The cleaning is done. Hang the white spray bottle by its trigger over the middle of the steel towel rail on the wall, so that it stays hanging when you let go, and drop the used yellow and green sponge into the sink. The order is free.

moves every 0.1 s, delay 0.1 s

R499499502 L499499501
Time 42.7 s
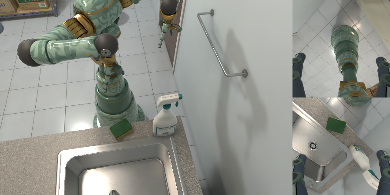C556 R473651368500600500559500581083t500451596i500549597e411621375 L524665438500600500441500419083t500550596i500451597e537632499

R499504501500505500500
R499513499500512500500
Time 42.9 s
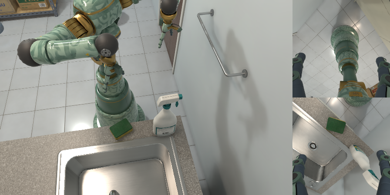C556 R473652368500600500561500579083t500450596i500549597e411621375 L524665438500600500441500419083t500550596i500451597e537632499

R499522498500520500500e500513494 L500500502
R499529496500527500500
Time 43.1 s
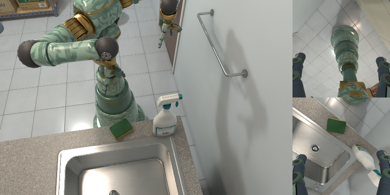C556 R472656368500600500572500570083t500450596i500549597e410624374 L524665438500600500441500419083t500550596i500451597e537633499

R499534496500531500500
R499535496500532500500e500517493 L499499501
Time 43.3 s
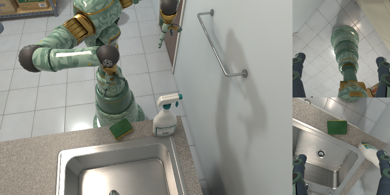C556 R472664366500600500586500551083t500450596i500549597e410627373 L524665438500600500441500419083t500550596i500451597e537633499

R499535496500532500500e500521492
R499535496499532500500e501518494
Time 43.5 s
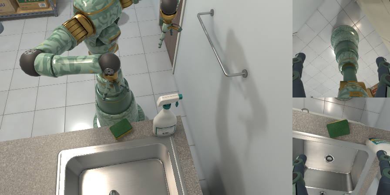C556 R472672365500600501596500529083t500450596i500549597e409632371 L524665438500600500441500419083t500550596i500451597e537632499

R499535496499533500500e501514496
R499535496500533500500e502518495
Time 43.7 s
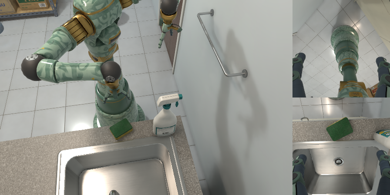C556 R472680364500600500600500505083t500450596i500549597e409635370 L524665438500600500441500419083t500550596i500451597e537633499

R499535496500532500500e502515496
R499535495500532499500e504512497
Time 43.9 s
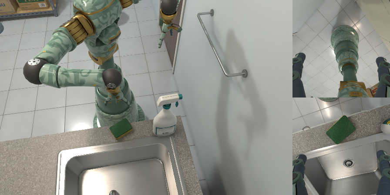C556 R472688363499600500598501481083t500450596i500549597e409639369 L524665438500600500441500419083t500550596i500451597e537632499

R499535495500532499500e504513497
R499535496500533500500e505513497
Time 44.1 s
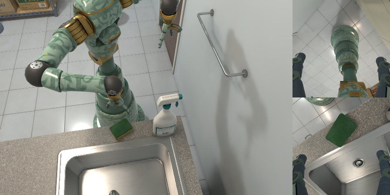C556 R472696361500600500591500458083t500450596i500549597e410642369 L524665438500600500441500419083t500550596i500451597e537632499

R499534496500532500500
R500532496500530500500
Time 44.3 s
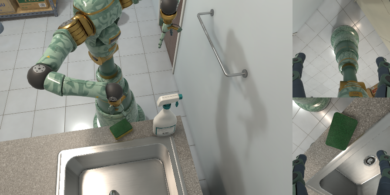C556 R472703360500600501578500437083t500450596i500549597e411644368 L524665438500600500441500419083t500550596i500451597e537633499

R500527497499525500500
R499519499499519500500
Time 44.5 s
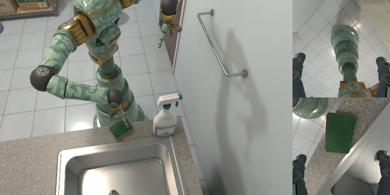C556 R472710359500600500564500423083t500450596i500549597e413646368 L524665438500600500441500419083t500550596i500451597e537633499

R499510500500511500500
R499503501
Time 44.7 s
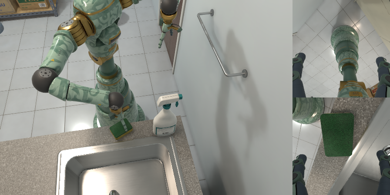C556 R472712359500600500557500418083t500450596i500549597e413647368 L524665438500600500441500419083t500550596i500451597e537633499

hold
hold
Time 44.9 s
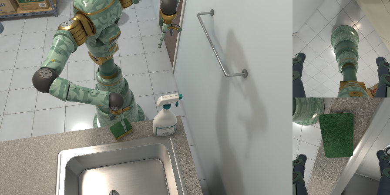C556 R472713359500600500556500417083t500450596i500549597e413647368 L524665438500600500441500419083t500550596i500451597e537633499

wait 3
R499498502
hold
hold
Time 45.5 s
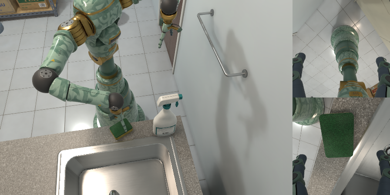C556 R472712359500600500557500418083t500450596i500549597e413647368 L524665438500600500441500419083t500550596i500451597e537633499

R500500502
R499508503
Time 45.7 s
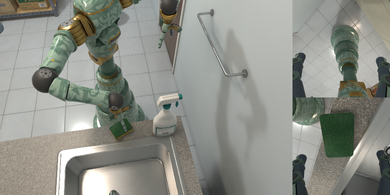C556 R472712359500600500557500418083t500450596i500549597e413647368 L524665438500600500441500419083t500550596i500451597e537633499

R498517504
R497524504500501500500
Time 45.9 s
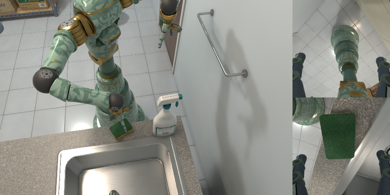C556 R472716360500600500557500418083t500450596i500549597e414648367 L524665438500600500441500419083t500550596i500451597e537633499

R497528503e507514499 Le500500499
R498529503e508516499
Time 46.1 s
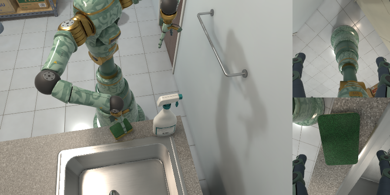C556 R471722360500600500556500417083t500450596i500549597e415651367 L524665438500600500441500419083t500550596i500451597e537633499

R499527503e510513499
R499522502e508511500
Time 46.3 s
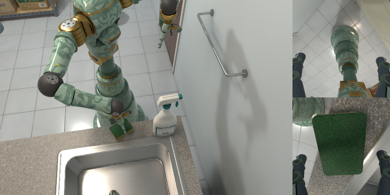C556 R471729360500600500556501417083t500450596i500549597e416654367 L524665438500600500441500419083t500550596i500451597e537633499

R500515501t500504500i500494500e507508500
R499509501t500512500i500488500e505504500
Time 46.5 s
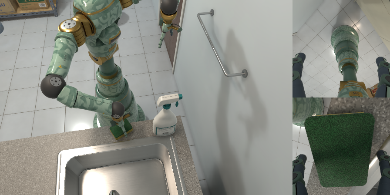C556 R471732360500600500556500417083t500452597i500547597e417656367 L524665438500600500441500419083t500550596i500451597e537632499

Rt500512500i500489500e503503500
Rt500510499i500490499
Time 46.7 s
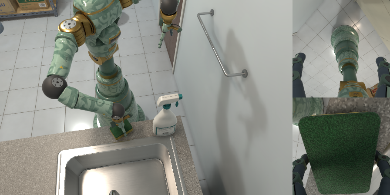C556 R471733360500600500556500417067t500461597i500539597e418656367 L524665438500600500441500419083t500550596i500451597e537632499

Rt500507500i500489500
Ri500490500
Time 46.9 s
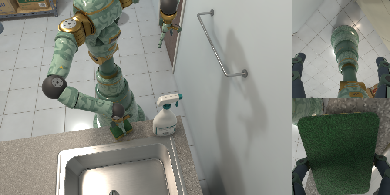C556 R471733360500600500556500417060t500464596i500535597e418656367 L524665438500600500441500419083t500550596i500451597e537632499

Rt500506500i500495500
Rt500508500i500495500
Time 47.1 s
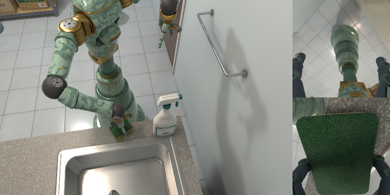C556 R471733360500600500556500417057t500465597i500533597e418656367 L524665438500600500441500419083t500550596i500451597e537632499

Rt500508500
Rt500502500
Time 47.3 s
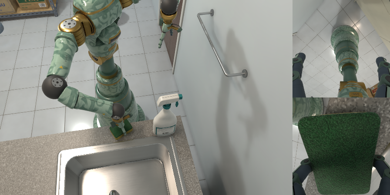C556 R471733360500600500556500417054t500468597i500533597e418656367 L524665438500600500441500419083t500550596i500451597e537632499

Rt500502500
R500498501t500503500
R500489501499500500500
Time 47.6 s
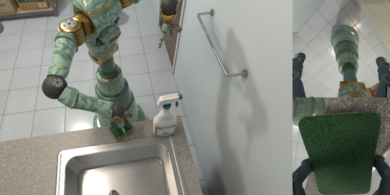C556 R471733360500600500556500417055t500467596i500533597e418656367 L524665438500600500441500419083t500550596i500451597e537632499

R500478498498500499500
R501471486495500497500t500504500i500499500
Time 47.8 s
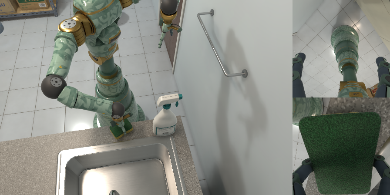C556 R471729360500600499556499417055t500467596i500533597e416655367 L524665438500600500441500419083t500550596i500451597e537632499

R503470474491500496500
R505480463488500495500i500493500
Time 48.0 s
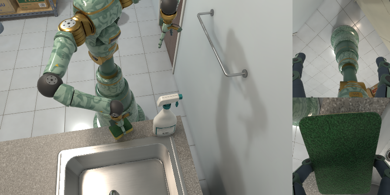C556 R472723354503600493556492417056t500468596i500535597e414653367 L524665438500600500441500419083t500550596i500451597e537632499

R507491457486500493500t500508500i500485500
R507497454484500493500t500512499i500478498e508499499
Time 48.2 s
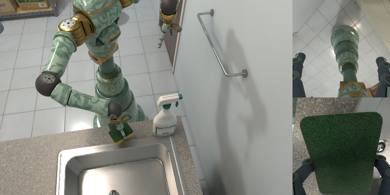C556 R473721344508598483555481419053t500469597i500533597e414653367 L524665438500600500441500419083t500550596i500451597e537632499

R507498454484500493500t500512499e511499499
R507499454484500493500t500512498i500483497
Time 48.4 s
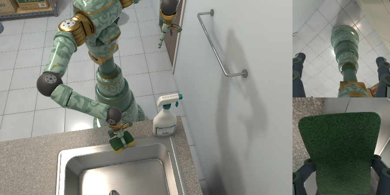C556 R475720333513595471554469422043t500472596i500526597e416652367 L524665438500600500441500419083t500550596i500451597e537632499

R507503455485500493500t500512498i500484497
R506514460486500493500t500512498
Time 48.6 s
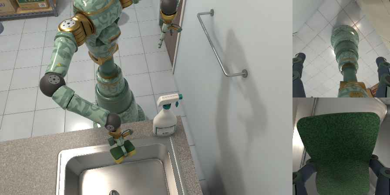C556 R477721323518590461552457426039t500475596i500524596e418654367 L524665438500600500441500419083t500550596i500451597e537632499

R505526468489500494500t500509499i500489498
R502536482493500497500t500506500i500491499
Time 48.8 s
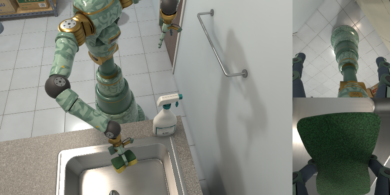C556 R478727315522586453550449430037t500476596i500524597e423658367 L524665438500600500441500419083t500550596i500451597e537632499

R501539494t500505500i500493499
R500532500t500500501i500498501
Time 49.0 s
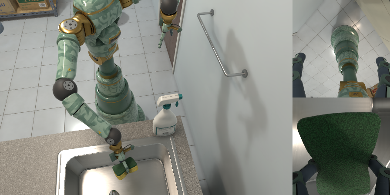C556 R478736313522584451549447431039t500475597i500525597e428664368 L524665438500600500441500419083t500550596i500451597e537632499

R499521502t500490501i500509501
R499510502t500484500i500515500
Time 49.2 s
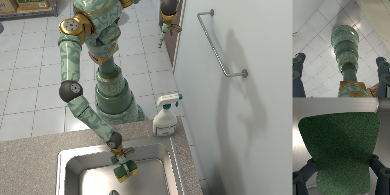C556 R478741313522584451549447431049t500470597i500530598e430667369 L524665438500600500441500419083t500550596i500451597e537632499

Rt500486499i500514499
Rt500490498i500510498
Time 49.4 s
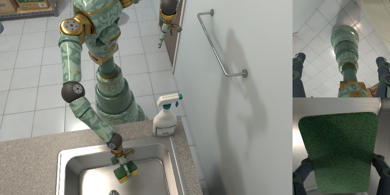C556 R478742313522584451549447431069t500459597i500539598e431668369 L524665438500600500441500419083t500550596i500451597e537632499

Rt500497499i500504499
hold
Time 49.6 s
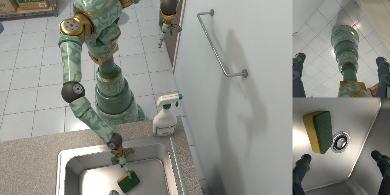C556 R478742313522584451549447431077t500456596i500543597e431668369 L524665438500600500441500419083t500550596i500451597e537632499

Rt500501500
Ri500499500
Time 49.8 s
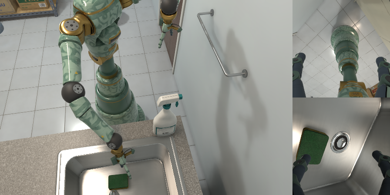C556 R478742313522584451549447431076t500456596i500543597e431668369 L524665438500600500441500419083t500550596i500451597e537632499

hold
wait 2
R499488505502500497500t500507500i500492500 L496497507
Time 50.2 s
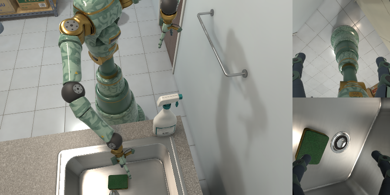C556 R478742313522584451549447431075t500457596i500542597e431668369 L524665438500600500441500419083t500550596i500451597e537632499

R498475509504500494500t500512500i500487500e483482494 L492495513
R497463512506500492500t500511500e475475494 L487493519
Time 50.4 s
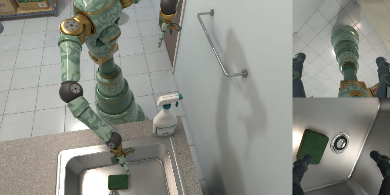C556 R478737314526585453547447430062t500463596i500536597e426664368 L522664440500600500441500419083t500550596i500451597e537632501

R497456515508500491500t500507500i500495500 L484491522
R498453518509500490500t500497501i500496500 L483489525
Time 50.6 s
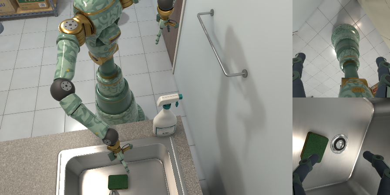C556 R478728317532585458543448426051t500469596i500531597e419659367 L519663444500600500441500419083t500550596i500451597e537631504

R499453520510500489500t500501501i500489499 L482489528
R501453522510500489500t500499500i500499500 L481488529
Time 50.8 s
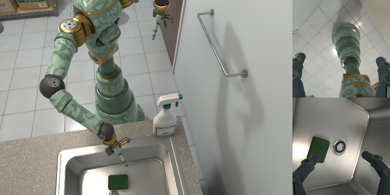C556 R478718321539585465539450423050t500467597i500527596e412655368 L515660450500600500441500419083t500550596i500451597e536630508

R502454524510500489500t500503499 L481489529
R502455526510500489500t500503499 L481489528
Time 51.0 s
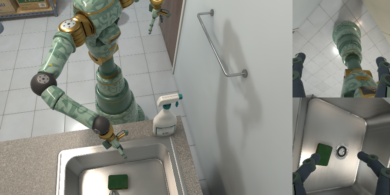C556 R478708326546584471535453419048t500468597i500527597e406653369 L511658456500600500441500419083t500550596i500451597e535629513

R502456526509500489500 L481489528
R503457527509500490500t500501500 L481488528
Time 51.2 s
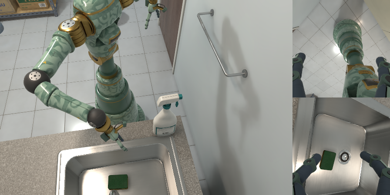C556 R479698332553582477531456416048t500470596i500529597e400652370 L507656462500600500441500419083t500550596i500451597e534628517

R504457527510500490500 L482489527e492493519
R505458527510500489500 L484491524
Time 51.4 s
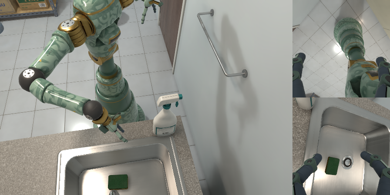C556 R480689338559579483528460413048t500470596i500529597e397651372 L503653468500600500441500419083t500550596i500451597e532627521

R508459527510500488500 L486492521
R513460527511500488500 L490493516
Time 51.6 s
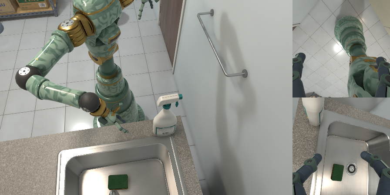C556 R482680343566574488524464410048t500470596i500529597e395650373 L500651472500600500441500419083t500550596i500451597e531626524

R518462527512500487500 L493496511
R524466527512500487500 L496498506
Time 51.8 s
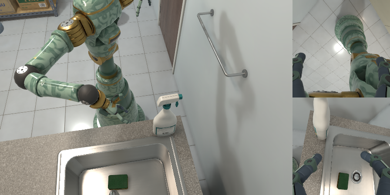C556 R486672349573568495521470407048t500470596i500529597e395649373 L499651474500600500441500419083t500550596i500451597e530626526

R529470526512500487500e514491496
R535475524512500486500e518490494
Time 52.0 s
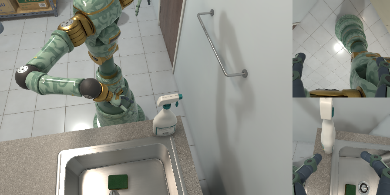C556 R492665355579561501519477404048t500470596i500529597e398648372 L498650475500600500441500419083t500550596i500451597e530626526

R539481522511500486500
R541488519510500488500
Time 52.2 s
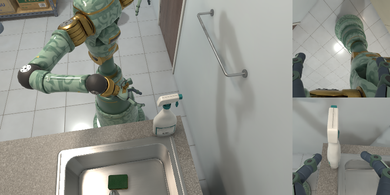C556 R501661359585552505516483403048t500470596i500529597e403646370 L498650475500600500441500419083t500550596i500451597e530626526

R539492516509500490500
R531495512507500492500
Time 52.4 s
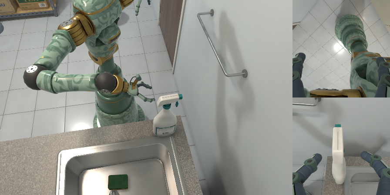C556 R510659362589545509515489402048t500470596i500529597e409645368 L499651475500600500441500419083t500550596i500451597e530626526

R521497508505500494500
R510499505
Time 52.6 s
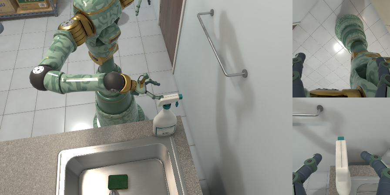C556 R515658364591541511515492401048t500470596i500529597e413645368 L499651475500600500441500419083t500550596i500451597e530626526

L499499501
hold
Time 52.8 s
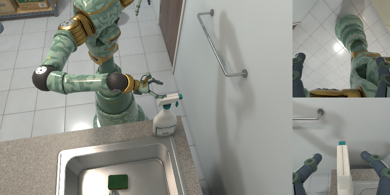C556 R516658365591540511515493401048t500470596i500529597e414645368 L499650475500600500441500419083t500550596i500451597e530626526

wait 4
L498499502
hold
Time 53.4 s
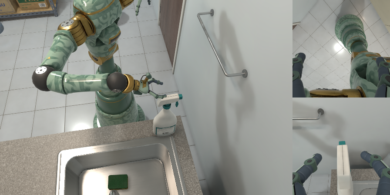C556 R516658364591540511515493401048t500470596i500529597e414645368 L499650475500600500441500419083t500550596i500451597e530626526

hold
R499500501
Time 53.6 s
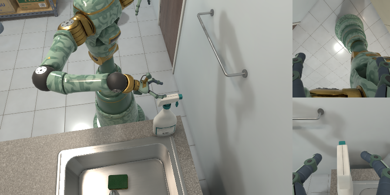C556 R516658364591540511515493401048t500470596i500529597e414645368 L498650475500600500441500419083t500550596i500451597e530626526

hold
R501504500
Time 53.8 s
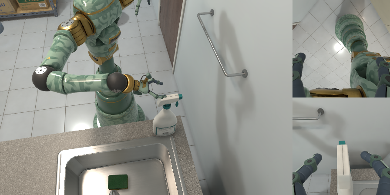C556 R516659364591540511515493401048t500470596i500529597e414645368 L498650475500600500441500419083t500550596i500451597e530626526

R503512500
R506519501500500501500
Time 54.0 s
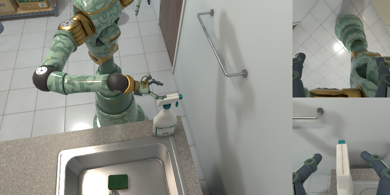C556 R517661364591540511515493401048t500470596i500529597e415646368 L498650475500600500441500419083t500550596i500451597e530626526

R508524501499500501500
R508524500499500501500
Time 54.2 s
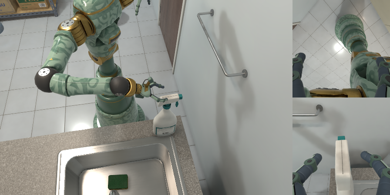C556 R519666364591541511515492401048t500470596i500529597e417647367 L498650475500600500441500419083t500550596i500451597e530626526

R506521500
R504515501t500505500i500495500
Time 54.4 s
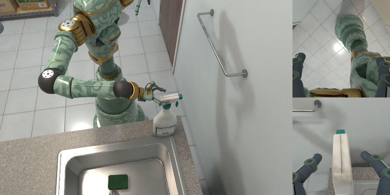C556 R520671364590542511515492401048t500470596i500529597e418649367 L498650475500600500441500419083t500550596i500451597e530626526

R501509501
R500504501t500505500i500495500
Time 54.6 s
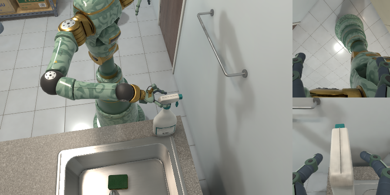C556 R521674364590542511515492401041t500474596i500526597e419650367 L498650475500600500441500419083t500550596i500451597e530626526

Rt500505500i500495500
Rt500505500i500495500
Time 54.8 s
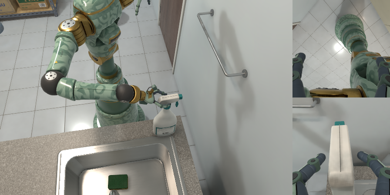C556 R521674364590542511515492401036t500476596i500524597e419650367 L498650475500600500441500419083t500550596i500451597e530626526

Rt500505500i500495500
Rt500505500i500495500
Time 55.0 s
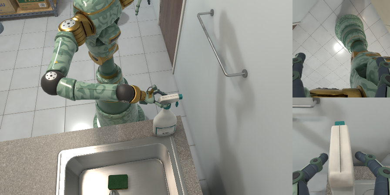C556 R521674364590542511515492401030t500480596i500521597e419650367 L498650475500600500441500419083t500550596i500451597e530626526

Rt500505500i500495500
Rt500505500i500495500
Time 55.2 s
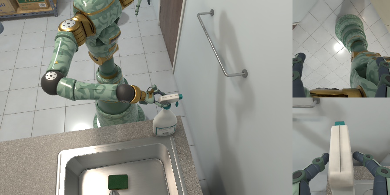C556 R521674364590542511515492401024t500483596i500518597e419650367 L498650475500600500441500419083t500550596i500451597e530626526

Rt500503500i500495500
Rt500499500i500495500
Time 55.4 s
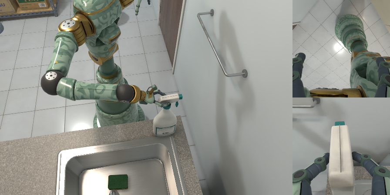C556 R521674364590542511515492401022t500483597i500516597e419650367 L498650475500600500441500419083t500550596i500451597e530626526

Rt500507498i500490497
Rt500519491i500476487
R499495502t500529483i500466475
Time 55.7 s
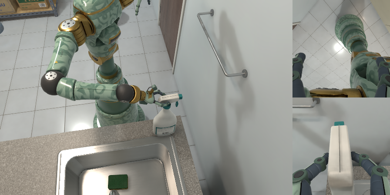C556 R521674364590542511515492401019t500484596i500514596e419650367 L498650475500600500441500419083t500550596i500451597e530626526

R499487502t500529482i500465473e501492500 Le501501499
R501479506i500465472
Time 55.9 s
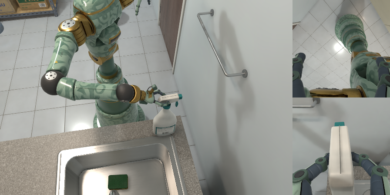C556 R521673363590542511515493401018t500485596i500514596e419649367 L498650475500600500441500419083t500550596i500451597e530626526

R504473514
R509476523
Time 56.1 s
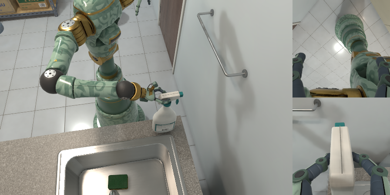C556 R522668366590542511515492401017t500486596i500514596e420646367 L498650475500600500441500419083t500550596i500451597e530626526

R514485533500500500500
R519494541501500500500
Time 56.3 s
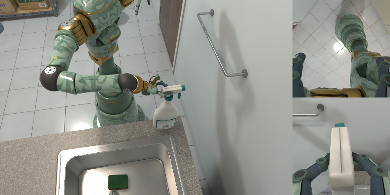C556 R525665372590542511515492401017t500486596i500514596e423642368 L498650475500600500441500419083t500550596i500451597e530626526

R521499545
R521500547502500500500
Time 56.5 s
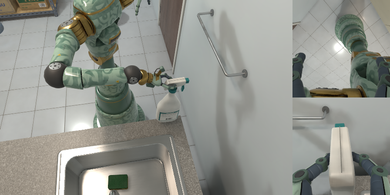C556 R530665381590542511515493401017t500486596i500514596e429639368 L498650475500600500441500419083t500550596i500451597e530626526

R521501547
R521501546501500499500
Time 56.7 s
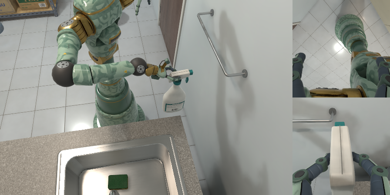C556 R535665392590542512515495401017t500486596i500514596e436641369 L498650475500600500441500419083t500550596i500451597e530626526

R521500546501500499500e537508509
R521500546e540508513
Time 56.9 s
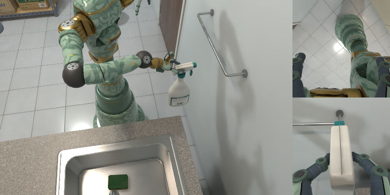C556 R540666401590542512516495401017t500486596i500514596e443643371 L499650475500600500441500419083t500550596i500451597e530626526

R521500546501500500500e540508516
R521501545e539506519
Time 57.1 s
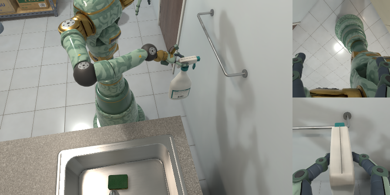C556 R545666411590542512516496401017t500486596i500514596e452645374 L498650475500600500441500419083t500550596i500451597e530626526

R520501545501500499500e539508522
R520500545501500499500e537513525
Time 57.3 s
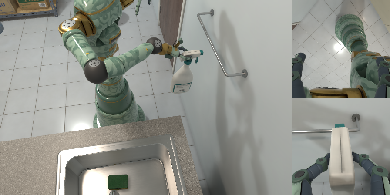C556 R550667421590541513516497401017t500486596i500514596e460647378 L499650475500600500441500419083t500550596i500451597e530626526

R520501545e537516529
R520501545501500500500e536519533
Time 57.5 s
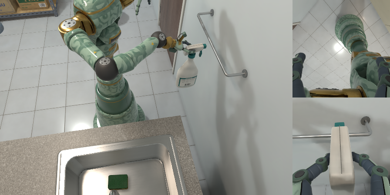C556 R555668431590541513515497401017t500486596i500514596e468650384 L499650475500600500441500419083t500550596i500451597e530626526

R520500544e532515535
R518500541501500500500e528508536
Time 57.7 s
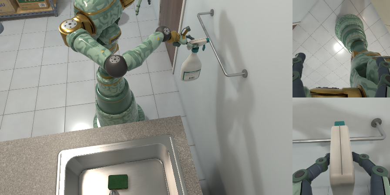C556 R561668441590541513515498401017t500486596i500514596e475654392 L499650475500600500441500419083t500550596i500451597e530626526

R516500537501500499500e523503534
R513500532e519500531
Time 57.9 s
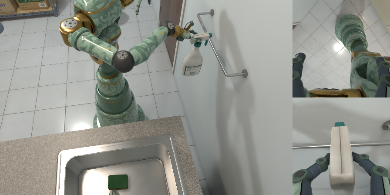C556 R565669449590541513515499401017t500486596i500514596e480655399 L499650475500600500441500419083t500550596i500451597e530625526

R511499527501500500500e515498527
R508499520
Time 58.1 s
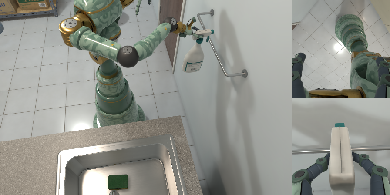C556 R568669455590541514515499401017t500486596i500514596e484654405 L499650475500600500441500419083t500550596i500451597e530626526

R505498514
R502497508
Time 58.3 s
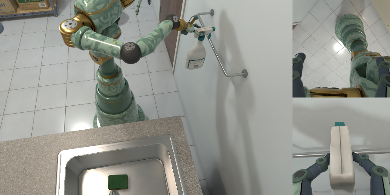C556 R570669459590541514515500401017t500486596i500514596e485655408 L499650475500600500441500419083t500550596i500451597e530626526

R499498503
hold
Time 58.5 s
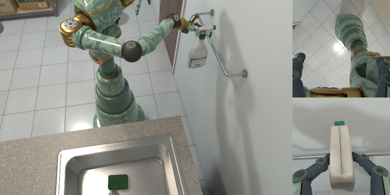C556 R570669460590541514515500401017t500486596i500514596e486655409 L499650475500600500441500419083t500550596i500451597e530626526

hold
hold
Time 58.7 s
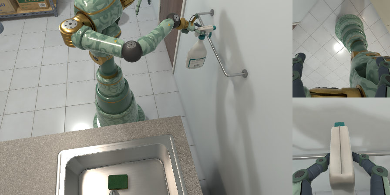C556 R570670459590541514515500401017t500486596i500514596e486655409 L499650475500600500441500419083t500550596i500451597e530626526

hold
hold
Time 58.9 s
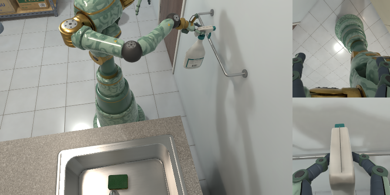C556 R570670459590541514515500401017t500486596i500514596e486655409 L499650475500600500441500419083t500550596i500451597e530626526

R497497499
hold
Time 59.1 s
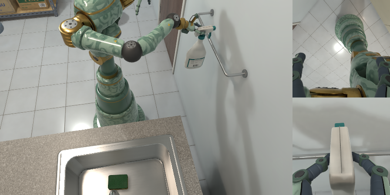C556 R570670459590541514515500401017t500486596i500514596e486655409 L499650475500600500441500419083t500550596i500451597e530626526

R497497499
hold
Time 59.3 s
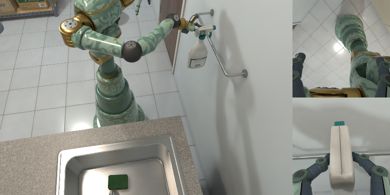C556 R570669459590541514515500401017t500486596i500514596e485655409 L499650475500600500441500419083t500550596i500451597e530626526

hold
R501498500
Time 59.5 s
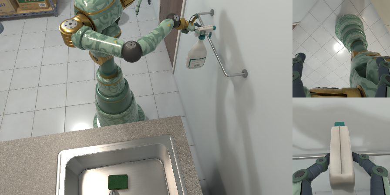C556 R570669459590541514515500401017t500486596i500514596e485655409 L499650475500600500441500419083t500550596i500451597e530626526

R505498500
R506498501
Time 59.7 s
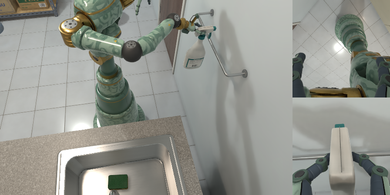C556 R571670459590541514515500401017t500486596i500514596e486655410 L499650475500600500441500419083t500550596i500451597e530626526

R506498501
R506500501500501499500
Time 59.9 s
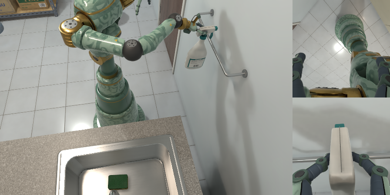C556 R573670459590541514515500401017t500486596i500514596e487655412 L499650475500600500441500419083t500550596i500451597e530626526

R506502501
R506504501
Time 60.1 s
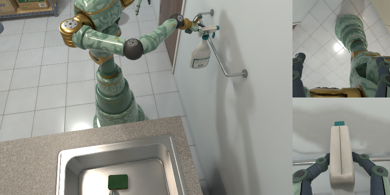C556 R575671460590541513514500401017t500486596i500514596e487655414 L499650475500600500441500419083t500550596i500451597e530626526

R505505500
R502509500
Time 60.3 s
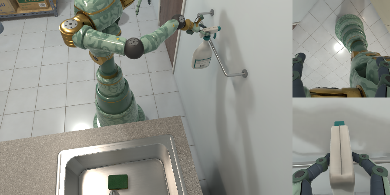C556 R577672460591540513514500401017t500486596i500514596e488656415 L499650475500600500441500419083t500550596i500451597e530626526

R499513500e501507505
R498516500e500509504
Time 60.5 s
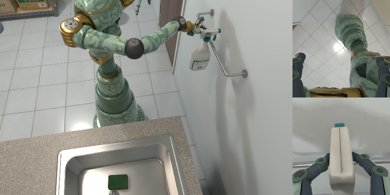C556 R578676460590541513514499401017t500486596i500514596e488658416 L499650475500600500441500419083t500550596i500451597e530625526

R498517500e500511504
R497517500e501515505
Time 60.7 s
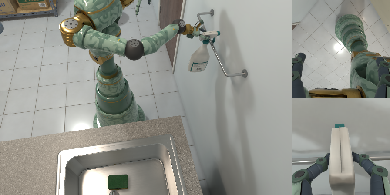C556 R578680460591540513514499401017t500486596i500514596e487660417 L499650475500600500441500419083t500550596i500451597e530625526

R497515500e499518505
R496512499e500513504
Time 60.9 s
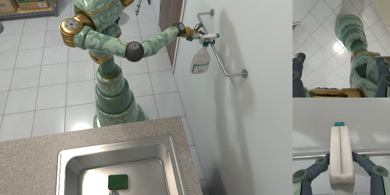C556 R578684460590541513514499401017t500486596i500514596e487664417 L499650475500600500441500419083t500550596i500451597e530625526

R495509499
hold
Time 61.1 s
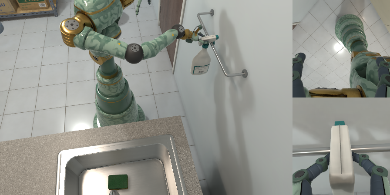C556 R578686460591540513514499401017t500486596i500514596e487666417 L499650475500600500441500419083t500550596i500451597e530625526

hold
hold
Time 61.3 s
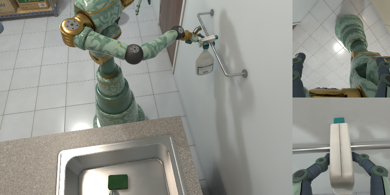C556 R577687460591540513514499401017t500486596i500514596e487667417 L499650475500600500441500419083t500550596i500451597e530625526

R497498500
R497500500t500522489i500470481
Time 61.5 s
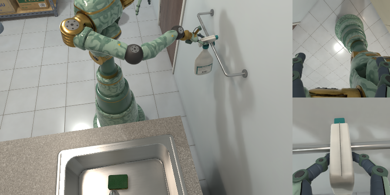C556 R577686460591540513514499401017t500486596i500514596e487666417 L499650475500600500441500419083t500550596i500451597e530625526

Rt500508498i500488496
R497501499t500499500i500501500
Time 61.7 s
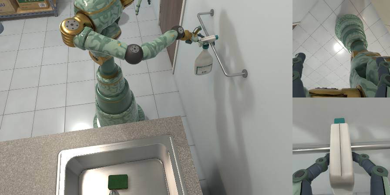C556 R577687460591540513514500401018t500485596i500514596e487667417 L499650475500600500441500419083t500550596i500451597e530625526

Rt500497500i500503500
Rt500496500i500504500
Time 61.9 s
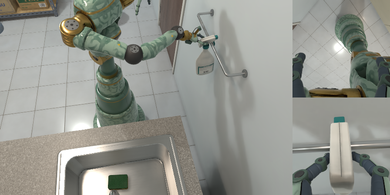C556 R577687460591540513514500401022t500483596i500516597e487667417 L498650475500600500441500419083t500550596i500451597e530625526

R498500500t500484500i500517500
R496499500i500515500
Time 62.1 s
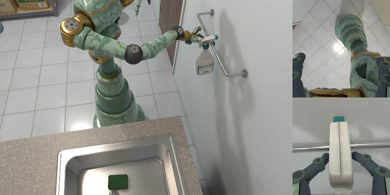C556 R577687460591540513514500401032t500478596i500521597e487667417 L499650475500600500441500419083t500550596i500451597e530626526

R488494499t500490500i500511500
R478489497e493505482
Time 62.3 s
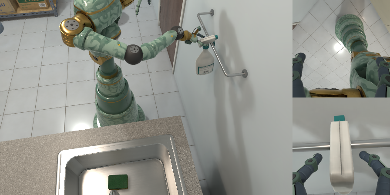C556 R575686460591540513514499401051t500468596i500530597e486667416 L499650475500600500441500419083t500550596i500451597e530626526

R466484494e490507475
R458481493e486511473
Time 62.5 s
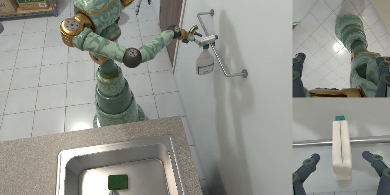C556 R569683459591540513514500401053t500468596i500531597e484669410 L499650475500600500441500419083t500550596i500451597e530626526

R457480493e485512476
R459482495e488506480
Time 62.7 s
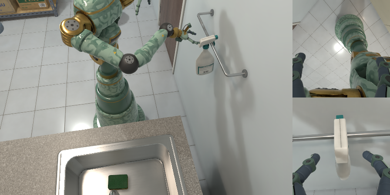C556 R560679457591540513514500401053t500468596i500532597e480671404 L498650475500600500441500419083t500550596i500451597e530626526

R468485496
R478489497
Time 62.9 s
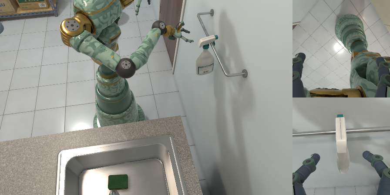C556 R552676457591540513514499401053t500468596i500532597e478672401 L499650475500600500441500419083t500550596i500451597e530626526

R488494498
hold
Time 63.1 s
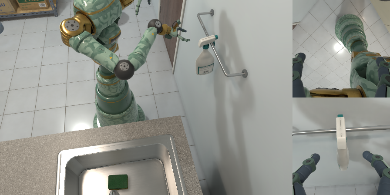C556 R550674456591540513514500401053t500468596i500532597e477671399 L499650475500600500441500419083t500550596i500451597e530626526

hold
hold
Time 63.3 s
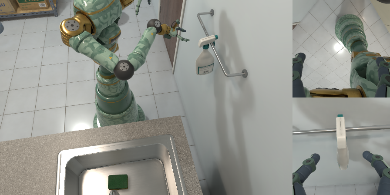C556 R550674456591540513514500401053t500468596i500532597e477671399 L499650475500600500441500419083t500550596i500451597e530626526

hold
hold
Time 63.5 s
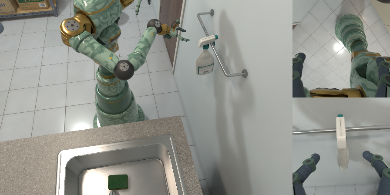C556 R550675456591540513514500401053t500468596i500532597e477671399 L499650475500600500441500419083t500550596i500451597e530626526

hold
hold
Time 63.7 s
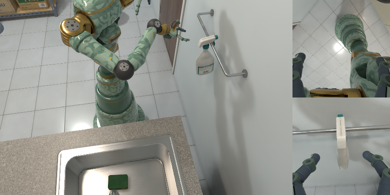C556 R550675456591540513514500401053t500468596i500532597e477671399 L499650475500600500441500419083t500550596i500451597e530626526

hold
hold
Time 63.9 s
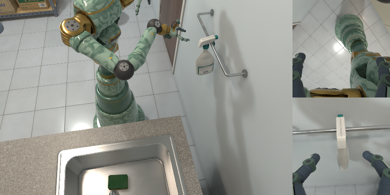C556 R550675456591540513514500401053t500468596i500532597e477671399 L499650475500600500441500419083t500550596i500451597e530626526

done
